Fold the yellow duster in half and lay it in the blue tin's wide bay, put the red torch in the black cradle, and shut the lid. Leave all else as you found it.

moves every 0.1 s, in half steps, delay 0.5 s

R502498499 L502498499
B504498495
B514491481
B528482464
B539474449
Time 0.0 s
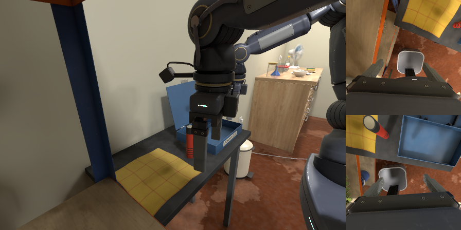C521 R560563411500600500544500590110e631472399 L519551325500600500544500590110e567471267

B546469439
B547468436
B543471443
B533478455
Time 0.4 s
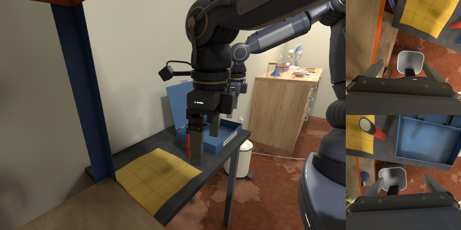C521 R561563416500600500547500588110e631472402 L517550331500600500547500588110e565471270

B521486471
hold
hold
hold
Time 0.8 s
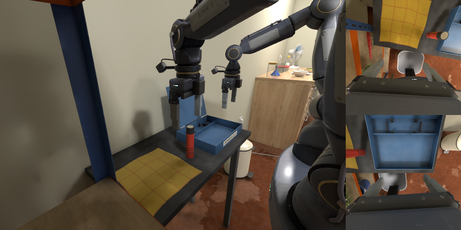C521 R568564447500600500561500579110e635472419 L511551371500600500561500579110e548471300

hold
hold
L500500500
hold
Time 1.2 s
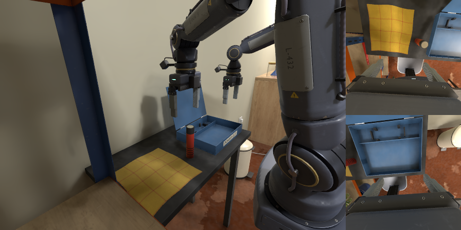C521 R574563458500600500567500574110e639472428 L511550386500600500567500574110e542471317

hold
hold
R481484484500512500460 L487506499500512500460
R460466468500526500460 L471516496500526500460
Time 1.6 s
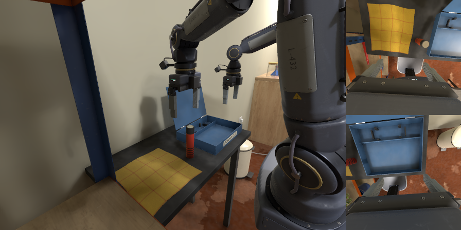C521 R573563458500600500567500575110e638472428 L511551386500600500567500575110e542471317

R439448450500538500460 L458528496500540500460
R430436443500546500500 L452538497500548500460
R424432439500550500460 L451544495500552500460
R418434434500554500460 L451548488500556500461
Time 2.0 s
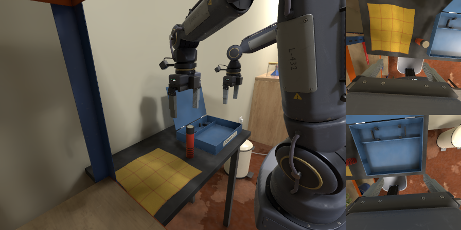C521 R573563458500600500567500574110e638472428 L511551386500600500567500574110e542471317

R415444431500554500464 L455548483501556502500
R411454426500554500500 L456550480501556502500
R406472426501554502500 L457550477500556500500
R406492426501552502500 L457550476500554500500
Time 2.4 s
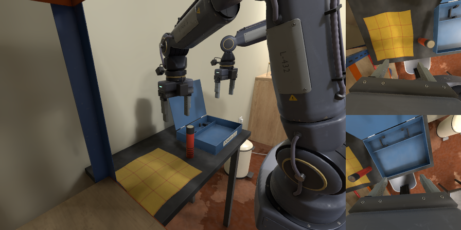C521 R560552448500600500585500553083e634472426 L502557385500600500586500552072e538472320

R407516428500552500500 L459550475501554502500
R411538428500554500500 L461550474501554502500
R418558434501554502500 L462548473500556500500
R425570442501552502500 L462548473500556500500
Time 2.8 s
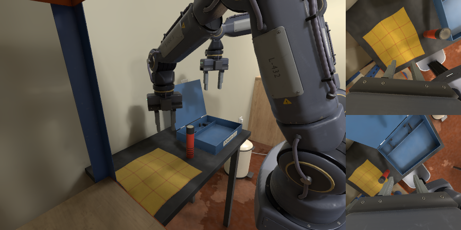C521 R542542434501600500598499518048e621472423 L492568382500600500599500515040e532475322

R433584446499552503500 L462552473500556500500
R440594452499552503500 L462554472501554502500
R445602456499550503500 L456562467501546502500
R451606461501542502500 L452572462500536500500
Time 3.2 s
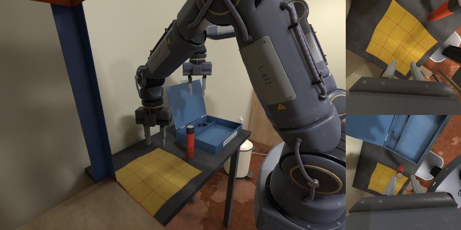C521 R523546419501600500598499480040e602476417 L483578377500600500597500477040e525479323

R460608468501528502500 L455572465500518500500
R466610472 L464566471
R473608480 L475554479
R482598485500500500500 L485540488
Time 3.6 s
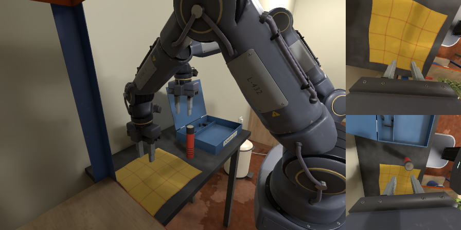C521 R509564408500600500584500446040e587484409 L475589371500600500581500441040e518484323

R490582491 L494520496
R495568493
R497554497
R499542498
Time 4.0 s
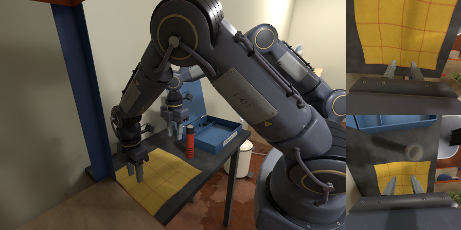C521 R500587402500600500574500433040e574495404 L466604365501600500574500432040e509493323

R502522499
R502508499 L504498499500502500500
hold
hold
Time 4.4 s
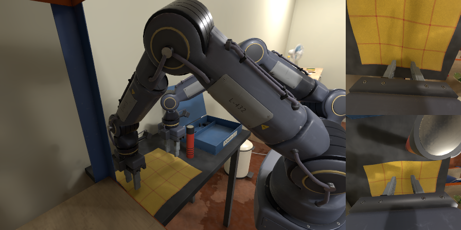C521 R497604400501600500574500432040e566505402 L464608364500600500574500432040e506496324

L503498501
hold
R504496500 L503496501
R506496500 L505496502
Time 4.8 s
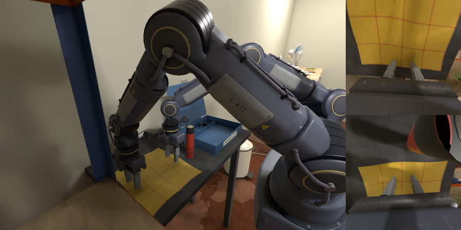C521 R497608400500600500574500432040e564509401 L464608364500600500573500432040e506496324

hold
hold
hold
L502500499
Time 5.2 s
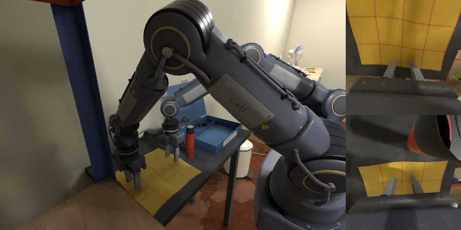C521 R497608400500600500574500432040e564509402 L464608364500600500573500432040e506496323

R503508501501502502500 L502508499
R503520501 L502518499
R503524501 L502522499
R501520502 L502518499501500502500
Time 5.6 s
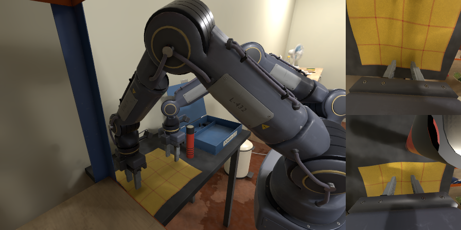C521 R498608400500600500574500432040e565508402 L465608364500600500573500432040e506496324

R502514499 L502510499
R502510499 L502506499
R502506499 L502504499
R502506499498500501493 L502504499500500500493
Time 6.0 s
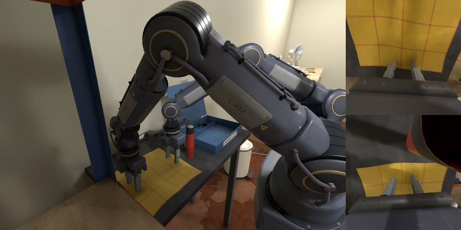C521 R498611400500600501573501432040e564509401 L465611364500600500573500432040e505497324

L502506499
hold
R503504501500500500493 L502504499500500500504
R503504501500500500493 L501504502500500500493
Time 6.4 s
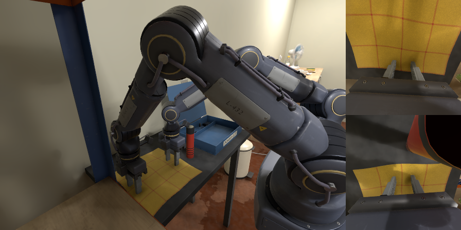C521 R497613400500600501573501432040e563511401 L464613364500600500573501432040e504498325

R503504501501502502493
R503504501501502502493
R503504501500500500493 L502502499
R501504502500500500493 L502502499500500500493
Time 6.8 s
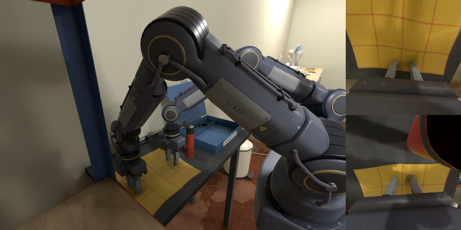C521 R497613400500600500573500432031e563511402 L464613364500600500573500432034e504499325

R503504501500500500493
R503504501500500500494 L503504501500500500493
R503504501500500500496
R503504501500500500497 L504502499500500500494
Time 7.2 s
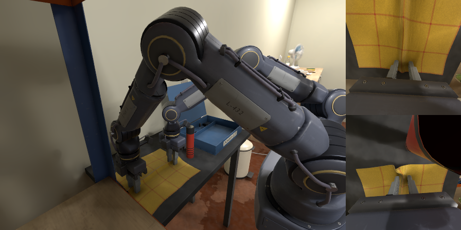C521 R497613399499600500573500431019e563511402 L464613364500600500573500432028e504499325

hold
R504506500500500500497 L504504499500500500497
hold
R504504500 L504504499500500500497
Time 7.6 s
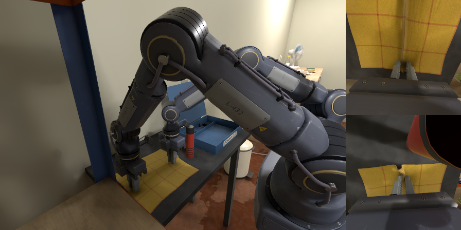C521 R497613400499600500573500432008e563511402 L464613364500600500573500432015e504499325

hold
hold
R504504500500500500504
hold
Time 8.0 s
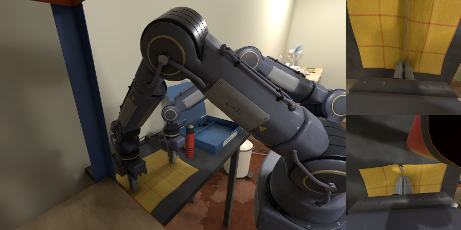C521 R497613400499600500573500431002e563511402 L464613364499600500573500432005e504499325

L504504499500500500504
hold
hold
hold
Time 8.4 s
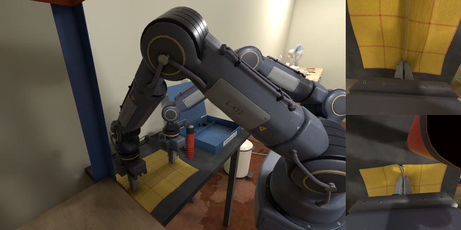C521 R497613400499600500573500431002e563511402 L464613364499600500573501432002e504499325

hold
hold
R504474500 L506474498499500498500
R504444500501498497500 L506444498
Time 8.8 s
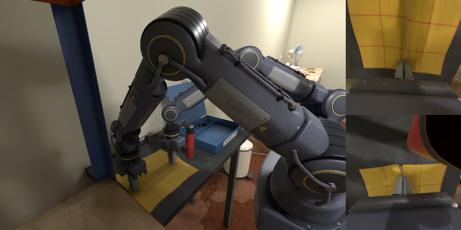C521 R497613400499600500573501431002e563511402 L464613364499600500573501432002e504499325

R503410501 L504410500499502498500
R504398500 L503398501
R503392501 L501392502
R503396501 L503394501
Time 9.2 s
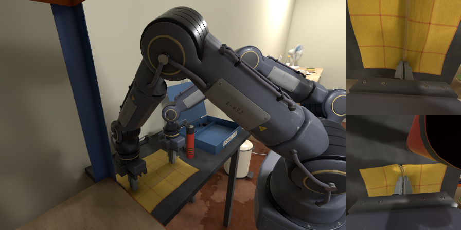C521 R497613400499600500573500431002e563511402 L464613364499600500573501432002e504499325

R503394501 L503392503
R507398506 L505398509
R514408531 L514410531
R524428559 L523428557
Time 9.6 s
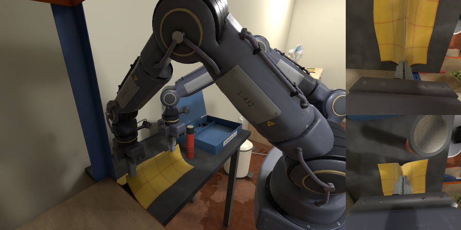C521 R497596400500600500573500432002e567503401 L464596364501600500573500431002e510491321

R535456587 L534456586498498501500
R540482602 L540480601
R542496608 L544496607
R543498605500498500500 L543498605
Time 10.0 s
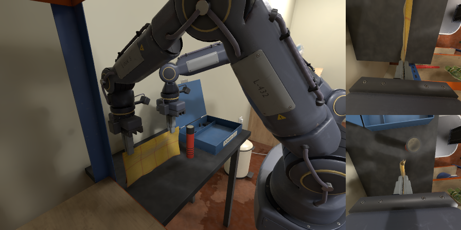C521 R498574401500600500573500432002e573496401 L465574365500600500573500432002e518484317

R547498602 L549500603
R552498605 L554500604
R558498600e537490553 L560498599
R564498598 L565498595502498499500
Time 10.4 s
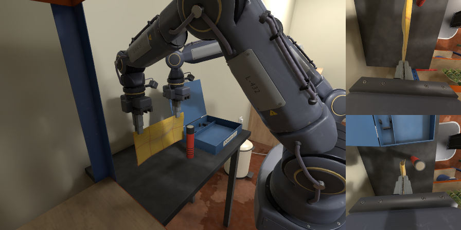C521 R504567419500600500573500432002e580490409 L471567383500600499574499432002e519483324

R570498591 L571498589
R578498588 L577500587
R584498582502498499500 L583498580
R585498575 L585498575
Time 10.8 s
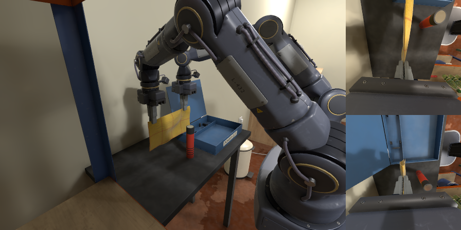C521 R514567440500600500574500433002e586487418 L481567404501600499574499432002e518486337

R588498570 L590498571
R592498570 L593500568
R586498564 L589500561501498502500
R578498556 L578498556
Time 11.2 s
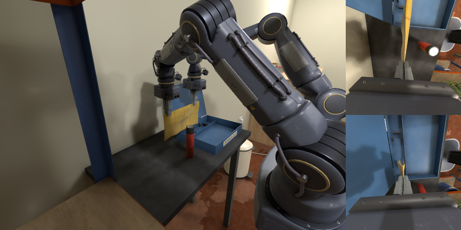C521 R528567459500600500574500433002e596484428 L496567423501600499574499433002e520489349

R561498543 L561498543
R543498531 L543498531
R522498513 L522498513
hold
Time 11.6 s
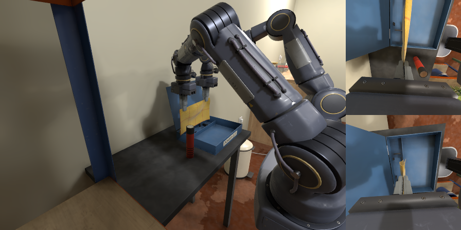C521 R546567474500600501575500433002e607481432 L514567437501600499574499433002e527490360

hold
hold
hold
hold
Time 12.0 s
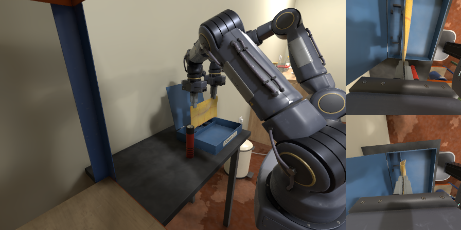C521 R558566482500600501575500433002e614479435 L526567446500600499575500434002e533492368

R499500496 L500500494
R499500496500498500500
L498498494
hold
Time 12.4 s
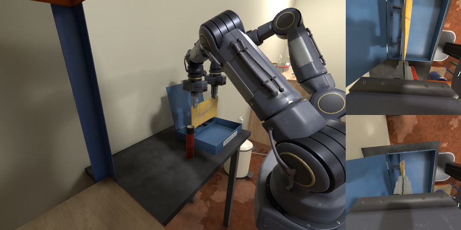C521 R558566482500600501575500433002e615479435 L526567446500600500575500434002e533493369

hold
L501500497
hold
hold
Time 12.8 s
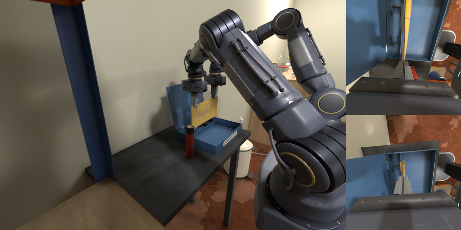C521 R558567482500600501575500434002e615479435 L526567445500600500575500434002e533492369

hold
hold
hold
hold
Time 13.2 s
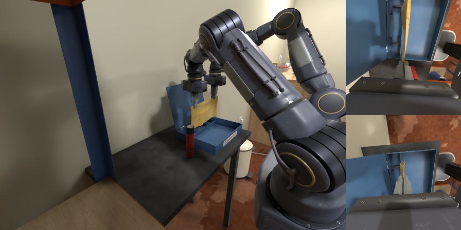C521 R558567482500600501575500434002e615479435 L526567445500600500575500434002e533492369

hold
hold
hold
R502526495 L500526496
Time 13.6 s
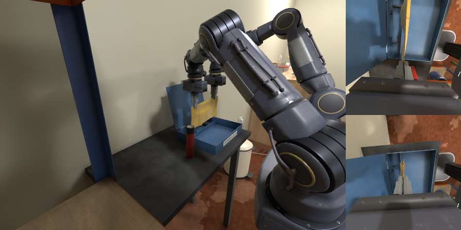C521 R558567482500600501575500434002e615479435 L526567445500600500575500434002e533492369

R504554492500502500500 L502554495
R507574491498502501500 L504572492
R510572488 L508570488
R523564476 L521564477
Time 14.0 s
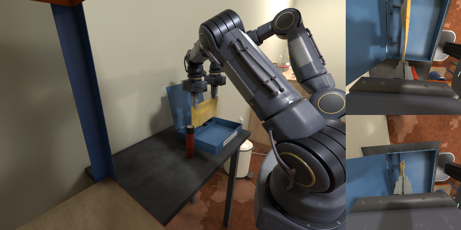C521 R558567482500600501575500434002e615479435 L526567445500600500575500434002e533492369

R532550467 L533550468
R539542462 L541542461
R541540461 L543542461
R542540463 L540542464
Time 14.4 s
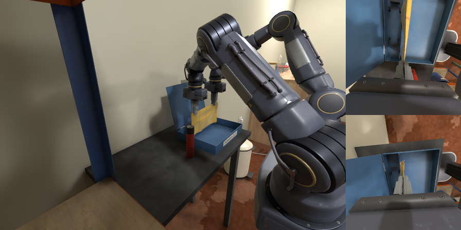C521 R559578481500600500575500433002e613481437 L526578444500600499575499434002e532494370

R542542463 L540542464
R538542465 L538542465
R535542468 L535542468
R530540472 L530540472
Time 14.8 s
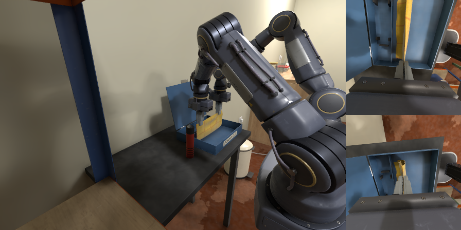C521 R565589475500600500575500433002e613481437 L533589438500600500575500434002e532494369

R525538476 L525536476
R522536479e494510513 L522536479
R520536480 L521536482
R519534482 L519536482
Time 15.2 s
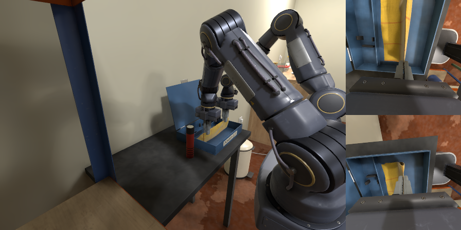C521 R573598468500600500575500433002e615480437 L541598431500600500575500433002e533492369

R515530484500500500518 L515532484502500499518
R509518490 L508518488
hold
hold
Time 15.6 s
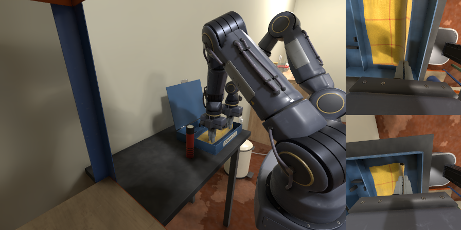C521 R578606463500600500575500433002e614481438 L546606427500600500575500434002e535493371

hold
hold
hold
R501498497
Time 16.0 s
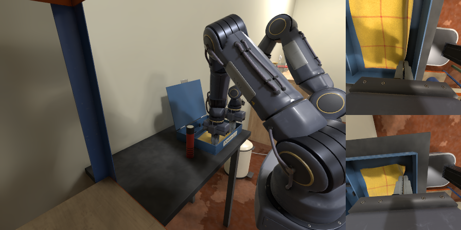C521 R581611461500600500575500433002e612483440 L549611424500600500575500434002e536494373

R501498497
hold
hold
R501472497 L501470497
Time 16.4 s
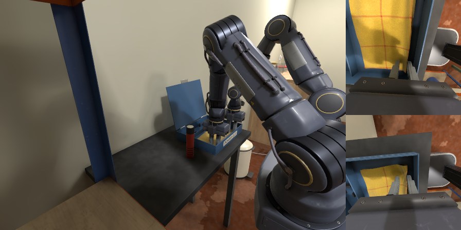C521 R581611461500600500575500433020e611484440 L548611425500600500575500434020e536494373

R499442496499500503500 L500440494
R489416489489500511500 L492418478
R476408481477500519540 L479412455
R455410470468500529540 L467414433
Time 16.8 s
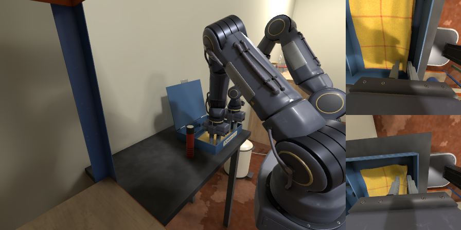C521 R581611461500600500575500433020e611483440 L548611425500600500575500434020e536494373

R433420457464500535540 L457418420
R418436447460500536540 L455426414
R411446439458500537532 L454428410
R407458434458500537500 L453430407498500501500
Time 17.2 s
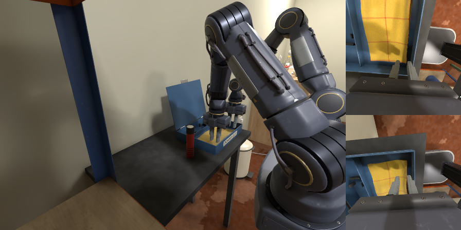C521 R579599460495600495575500433020e619479437 L547599422500600501575500434020e536489367

R406468430458500537500 L453434409
R405482429458500537500 L455440414
R410494429458500537500 L460452427
R417508431458500537500 L468466443
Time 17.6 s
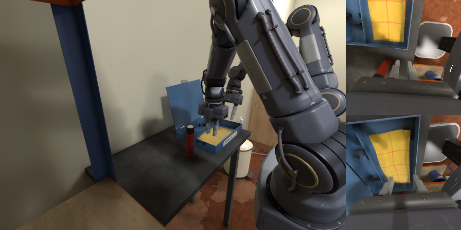C521 R565584451473591470575500433060e631477437 L539583406500600501575500434020e534478346

R422518433460500536500 L476478460
R435524439465502532500 L487488477
R446526446470502528500
R463526458476500522500
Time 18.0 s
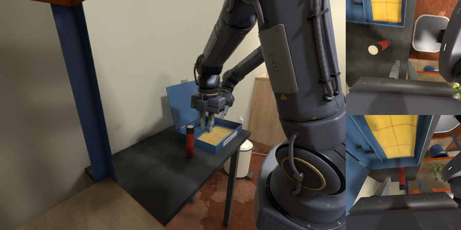C521 R546578437452569446575500434071e628483445 L529570388500600501575500434020e537472323

R476522469482500515500
R487512481490500508500
R495504491
hold
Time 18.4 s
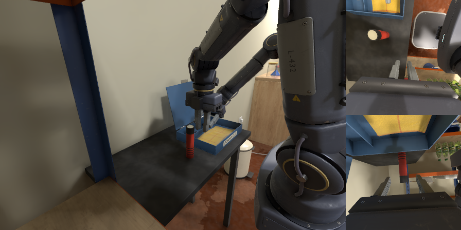C521 R531581425439540432575501433071e621499460 L525566381500600500575500434020e541471313

R503500497500500500500
hold
hold
R502500499
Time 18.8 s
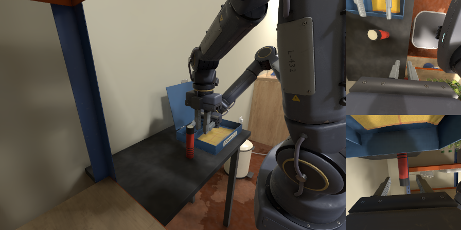C521 R526585420436526428575501433071e617512468 L525566381500600500575500434020e541471313

Re504508505 L502500499
R504500499
hold
L502498499
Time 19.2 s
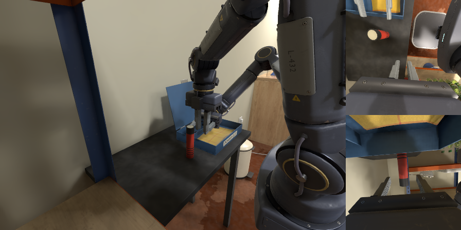C521 R526585419436526428575500433071e617512468 L525566381500600500575500434020e541471313

hold
R492502490
R476508475
R465512464498500501500
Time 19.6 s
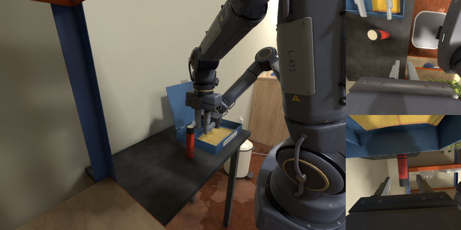C521 R526585419436526428575500433071e618513468 L525566381500600500575500434020e541471314

R466512459
R472512464
R473510467
R481506477
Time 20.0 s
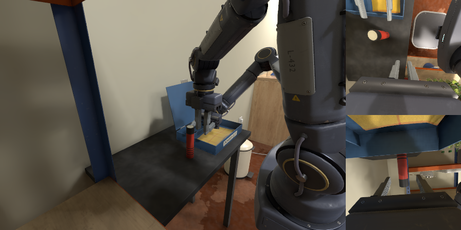C521 R525586418436526428575500433071e618514468 L525566382500600500575500434020e541471314

R491502488
hold
hold
R502498499500500500460
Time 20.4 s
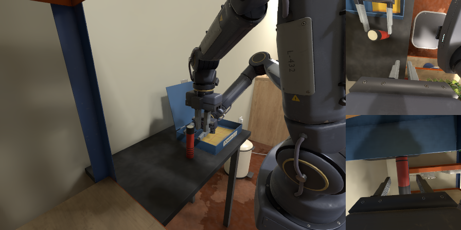C521 R518588411436526428575500433071e611519469 L525566382500600500575500434020e541471314

R502498499500500500460
R501498497500500500460
R501500497500500500460
R501500497500500500460
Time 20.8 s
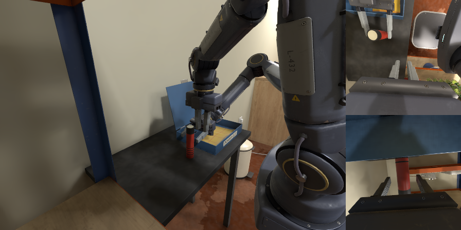C521 R516589409436526428575500433071e608520468 L525566382500600500575500434020e541471314

R502500499500500500467
hold
hold
hold
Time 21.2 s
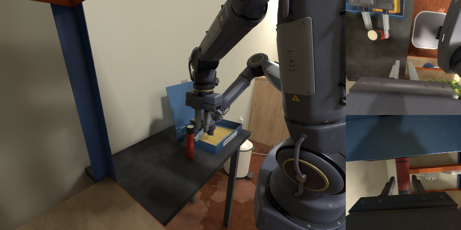C521 R516589409436526428575500433039e609520468 L525566382500600500575500434020e541471314

hold
hold
hold
R503476501506502498500
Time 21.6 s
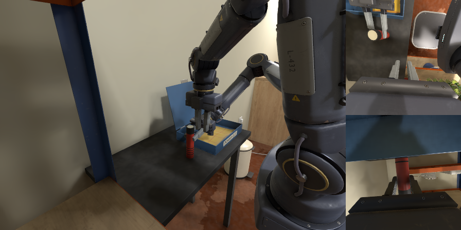C521 R516589409436525428575500433033e608520468 L525566382500600500575500434020e541471314

R503452503512502493500
R507430512523502483500
R514428527535502474500
R519428544543504471500
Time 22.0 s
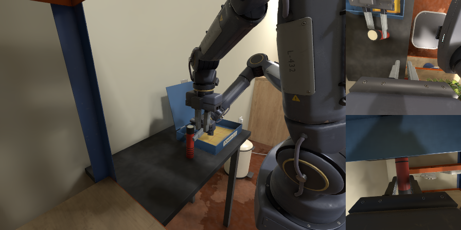C521 R516589409436525428575500433033e609520468 L525566382500600500575500434020e541471314

R522434560545506471500
R526448576542506469500
R530462587542506469500
R533482594544506469500
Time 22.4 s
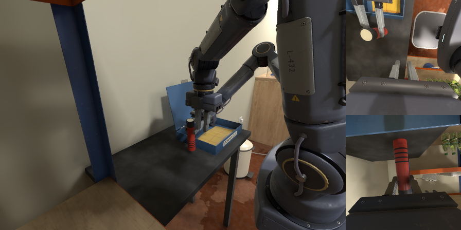C521 R517580411437539432574501432033e610508463 L525566382500600500575500434020e541471314

R535502600546508468500
R532526597545506471500
R529544596546506470500
R526562586546506468500
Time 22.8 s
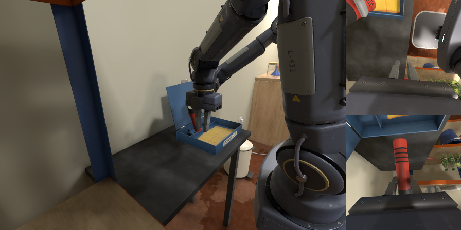C521 R522568424447569451572506431033e615483441 L525566381500600500575500434020e541471314

R520570578546506468500
R518578570546506470500
R512580562545506473500
R507578548542506474500
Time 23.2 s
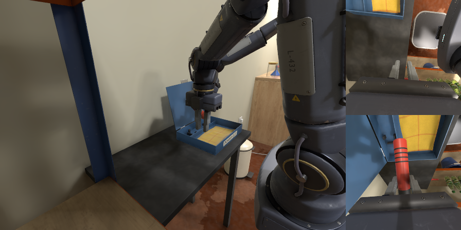C521 R528569444462590478571513431033e615477431 L525566382500600500575500434020e541471314

R503570537536504476500
R502558527529504481500
R500542517522502485500
R501522508514500493500
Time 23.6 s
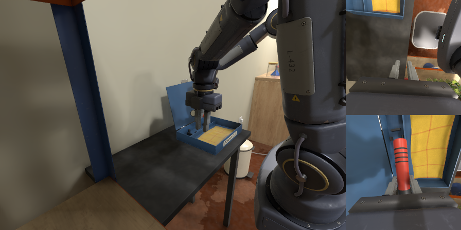C521 R532584459482598509571520432033e602480425 L525566382500600500575500434020e541471314

R503508501506500498500
hold
hold
hold
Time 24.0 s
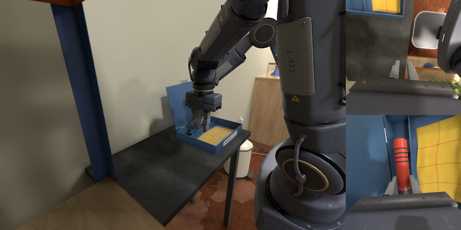C521 R532597466497595532572524435033e584488416 L525566381500600500575500434020e541471314

hold
hold
R503500501
R501504502
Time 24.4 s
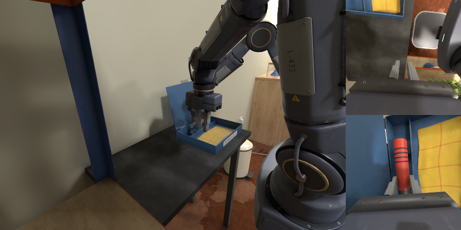C521 R532599467499593536572525435033e580491412 L525566381500600500575500434020e541471314

R499508503499500498500
R497510503
R497510503
R499508503
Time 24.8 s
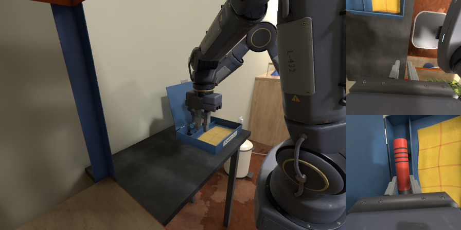C521 R532599467499594535572525435033e580491413 L525566381500600500575500434020e541471314

R498508501
R499510503
R501510502
R501510502
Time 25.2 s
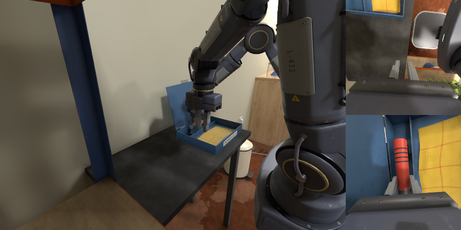C521 R532601468500594535572524435033e579492414 L525566381500600500575500434020e541471314

R500508500
R500508500
R501510502
R501510502
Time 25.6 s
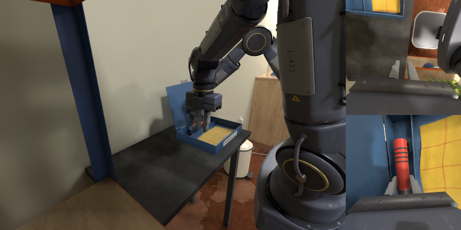C521 R531603468500594535572524435033e577494414 L525566381500600500575500434020e541471314

R500510500
R502508499
R502510499
R502510499
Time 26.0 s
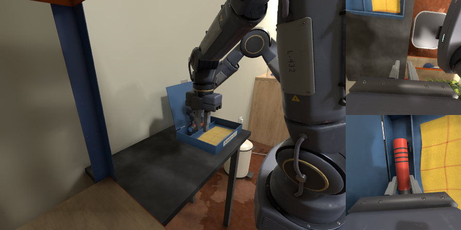C521 R531605469500594535572524435033e576495414 L525566381500600500575500434020e541471314

R502508499
R502504499
hold
hold
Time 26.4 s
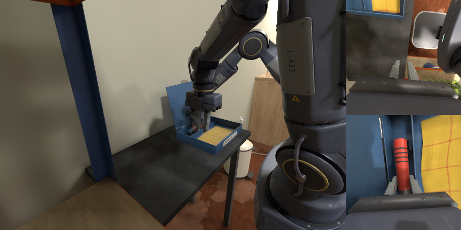C521 R531608469500594535572524435033e575497415 L525566381500600500575500434020e541471314

hold
hold
hold
R500496500
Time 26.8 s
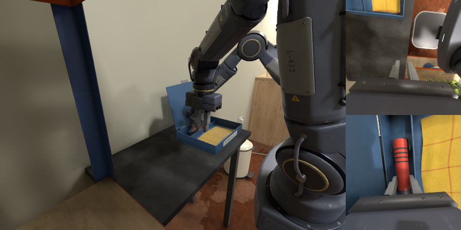C521 R531610469500594535572524435033e574498415 L525566381500600500575500434020e541471314

hold
hold
R503498501500500500510
R503498501500500500504
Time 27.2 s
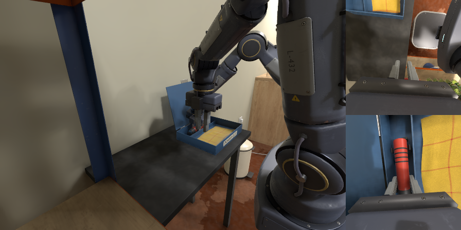C521 R531610469500594535572524435033e574498415 L525566381500600500575500434020e541471314

hold
R502498499
hold
hold
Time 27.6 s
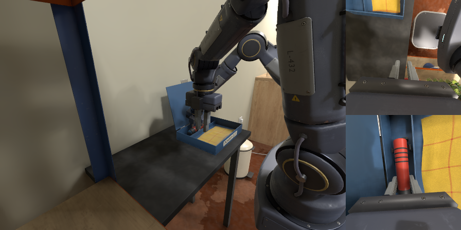C521 R530610469500594535572524435033e574498415 L525566381500600500575500434020e541471314

hold
hold
hold
R505472496
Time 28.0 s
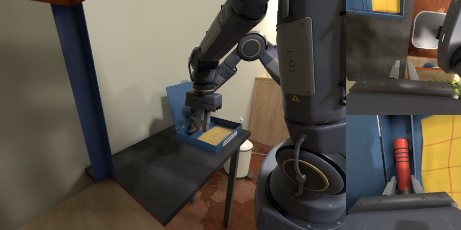C521 R531610469500594535572524435038e574498415 L525566381500600500575500434020e541471314

R509442490502496499500
R517414483501484497500
R526402478502470495540
R534394477502458493540e588426497
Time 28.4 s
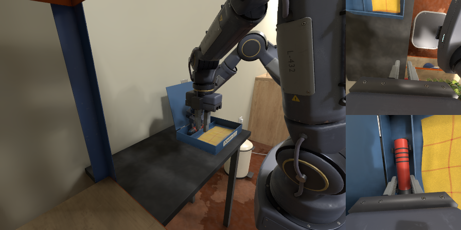C521 R531610469500594535572524435037e574498415 L525566381500600500575500434020e541471314

R536392476502450489540e597430502
R529390485504446488540
R512390498504446488537
R494396513504446488500
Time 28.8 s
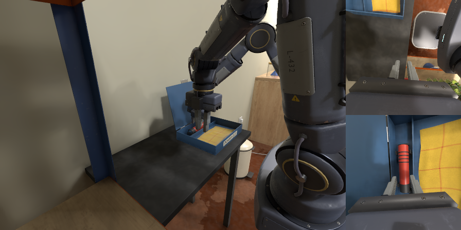C521 R533597467499593535577524441037e579492413 L525566381500600500575500434020e541471314

R479404525502446489500
R468410533502446489500
R463418539502446489500
R460428541503446490500
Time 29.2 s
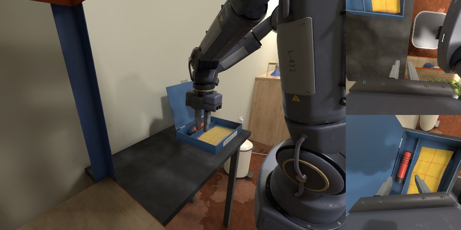C521 R538575463492593536594519472070e598477412 L525566381500600500575500434020e541471314

R458432543504446492500
R459434545502446493500
R461438544502446493500
R465444543504448494500
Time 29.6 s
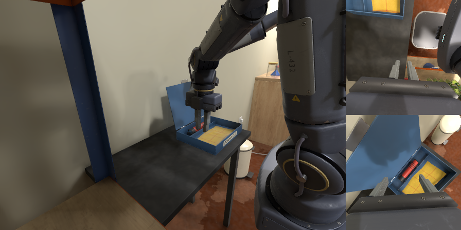C521 R534556469486593534599511510085e609474418 L525566382500600500575500434020e541471314

R470448541504452494500
R479456536503462497500
R485466529504470499500
R495482515502482499500
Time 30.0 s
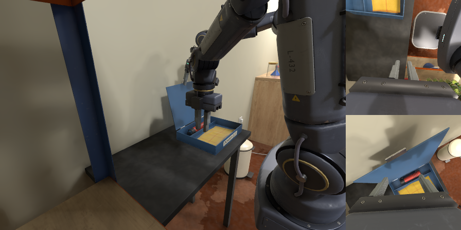C521 R525542478480594528589505546085e607477425 L525566381500600500575500434020e541471314

R500492504
hold
hold
hold
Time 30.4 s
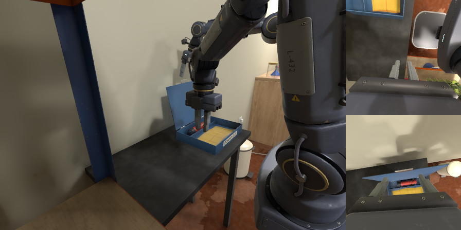C521 R519532486475594523570501571085e602483432 L525566382500600500575500434020e541471314

R497516503
R493532509503502501500
R491540510
R492532507
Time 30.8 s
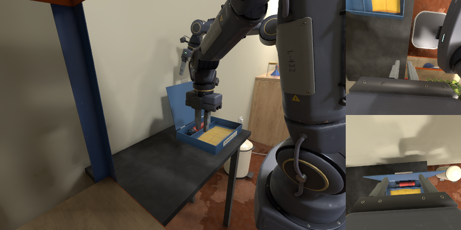C521 R519531487474594522566500575085e601485434 L525566381500600500575500434020e541471314

R494528507
R496524506
R497514503
hold
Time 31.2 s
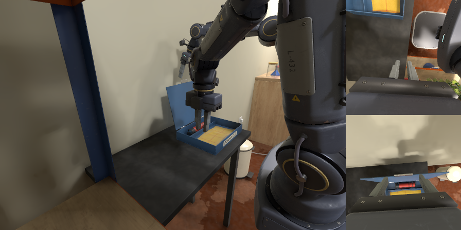C521 R517536489474594523567500574085e600486434 L525566382500600500575500434020e541471314

hold
R504498499500500500471
hold
hold
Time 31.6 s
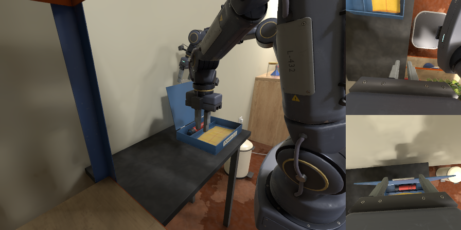C521 R516541490474594524567500574085e598487435 L525566382500600500575500434020e541471314

R501498497
hold
hold
hold
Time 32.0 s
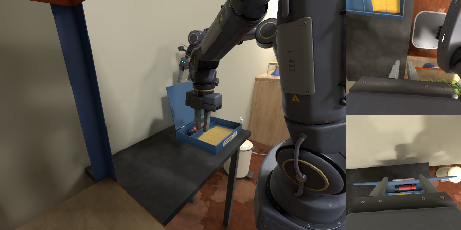C521 R516542490474594524567500574085e598488436 L525566382500600500575500434020e541471314

hold
R522492479498500501495
R546488457497500499500
R571488437
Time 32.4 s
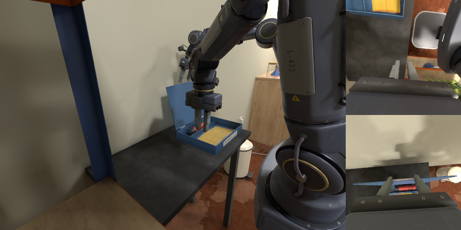C521 R516542490474594524567500574060e598487436 L525566382500600500575500434020e541471314

R580494428497498497500
R587502423
R587512423497500497500
R587524423497500497500
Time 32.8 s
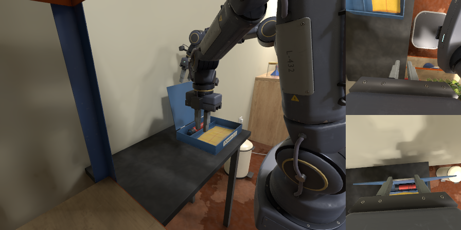C521 R518541488474594523567500574060e600486435 L525566382500600500575500434020e541471314

R583534424497500497500
R579544430497500497500
R577552431497500497500
R574562434497500497500
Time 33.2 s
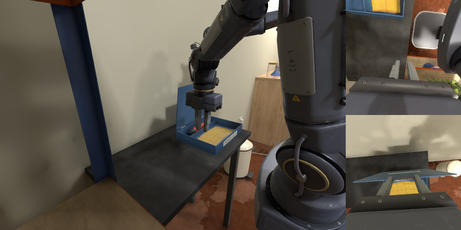C521 R534540474475594522567500575060e616475428 L525566381500600500575500434020e541471314

R567570439497500497500
R563578445497500497500
R556584449497500497500
R551592453497500497500
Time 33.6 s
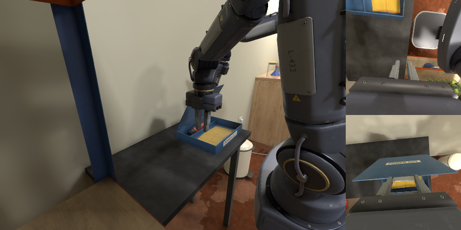C521 R550547459476595521567500575060e633470422 L525566381500600500575500434020e541471314

R543592461
R537596467497500497500
R530600472
R521588482497500497500
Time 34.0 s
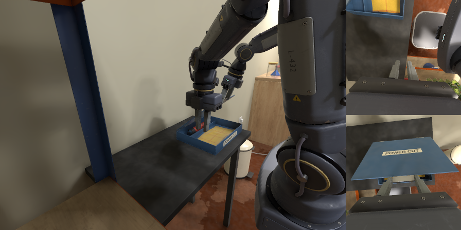C521 R564563447478595520567500575060e643469419 L525566382500600500575500434020e540471314

R516576486
R509556490497500497500
R508544493
R507532495
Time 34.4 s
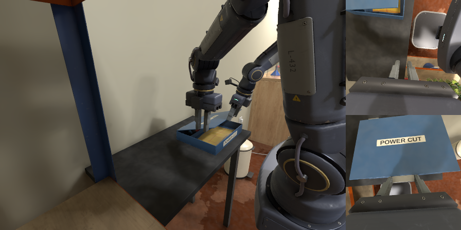C521 R572582440479596519567500574060e639469420 L525566382500600500575500434020e540471314

R505524496
R505520496
R503518497
R503510497499500498506
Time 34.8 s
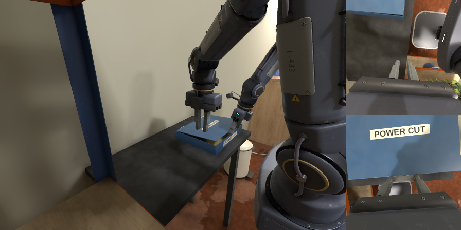C521 R574597438480596518567500574060e623471421 L525566382500600500575500434020e541471314

R503510497499500498504
hold
hold
R502504499
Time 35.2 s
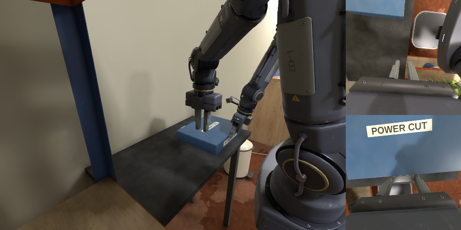C521 R574602437480596518567500574060e614472419 L525566382500600500575500434020e541471314

hold
hold
hold
R502500499500500500500
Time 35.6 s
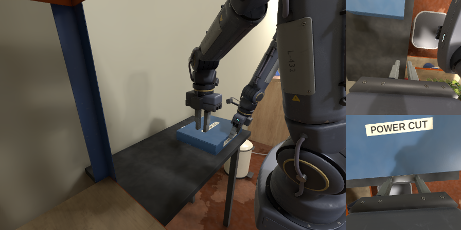C521 R575603437480596518567500574060e612473418 L525566382500600500575500434020e540471314

hold
hold
hold
hold
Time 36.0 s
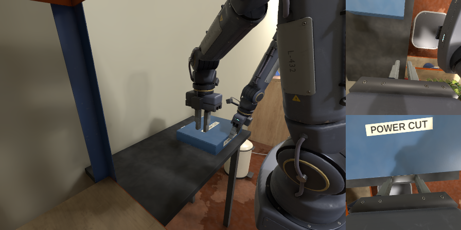C521 R575603437480596518567500574060e612473418 L525566381500600500575500434020e541471314

hold
hold
hold
R502498499500500500515
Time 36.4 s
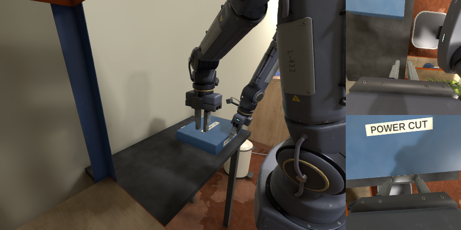C521 R575603437480596518567500574060e612473418 L525566382500600500575500434020e541471314

hold
hold
hold
hold
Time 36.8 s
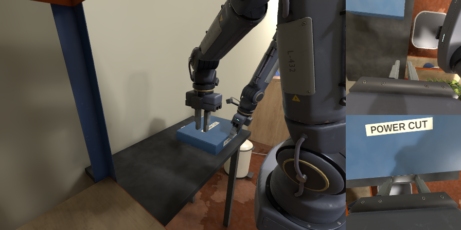C521 R575603437480596518567500574060e612473418 L525566382500600500575500434020e541471314

hold
R502494499
R503476497
R504454500
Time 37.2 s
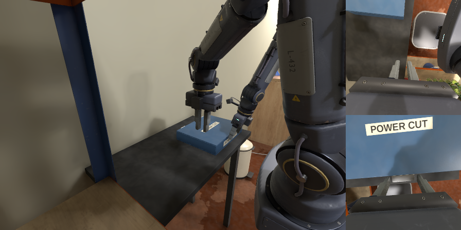C521 R575603437480596518567500574075e612473418 L525566381500600500575500434020e541471314

R503434514
R499426526499500498500
R497426531
R497432531
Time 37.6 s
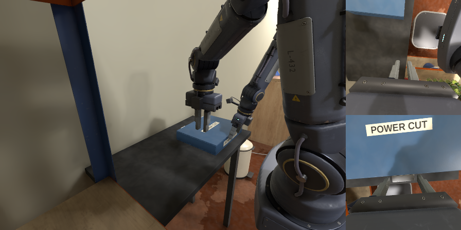C521 R575602437480596518567500574075e613472418 L525566382500600500575500434020e541471314

R496440529
R496448525
R499458520
R499464515
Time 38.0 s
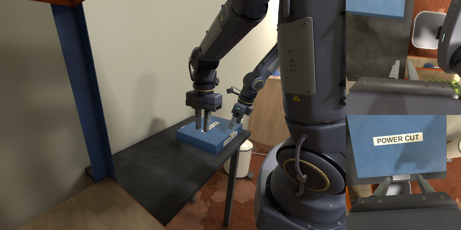C521 R575589440481597517567500574075e632470422 L525566382500600500575500434020e541471314

hold
R501492502
hold
hold
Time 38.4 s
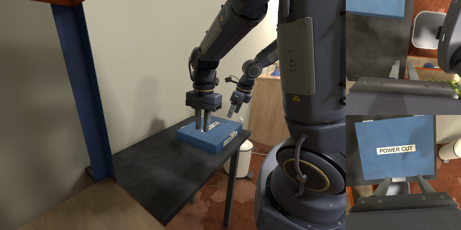C521 R574577446481597517567500574075e643470421 L525566382500600500575500434020e541471314

hold
hold
hold
hold
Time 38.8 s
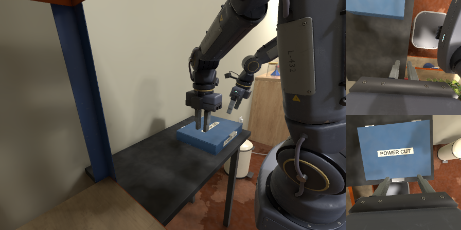C521 R574573448481597517567500574075e645470420 L525566382500600500575500434020e541471314

hold
hold
hold
hold
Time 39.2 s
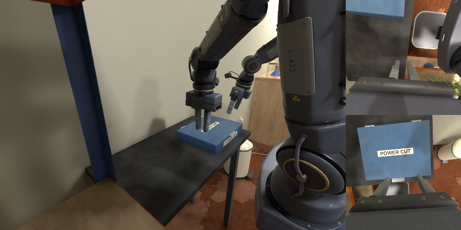C521 R574573448481597517567500574075e645470420 L525566382500600500575500434020e541471314

hold
hold
hold
hold
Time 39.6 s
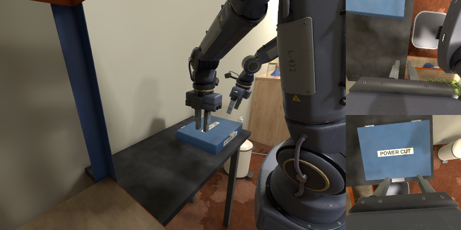C521 R574573448481597517567500574075e645470420 L525566382500600500575500434020e541471314

hold
hold
hold
hold
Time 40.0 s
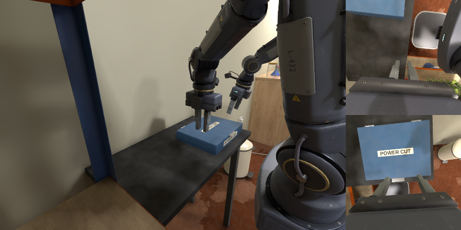C521 R574573448481597517567500574075e645470420 L525566382500600500575500434020e541471314

done
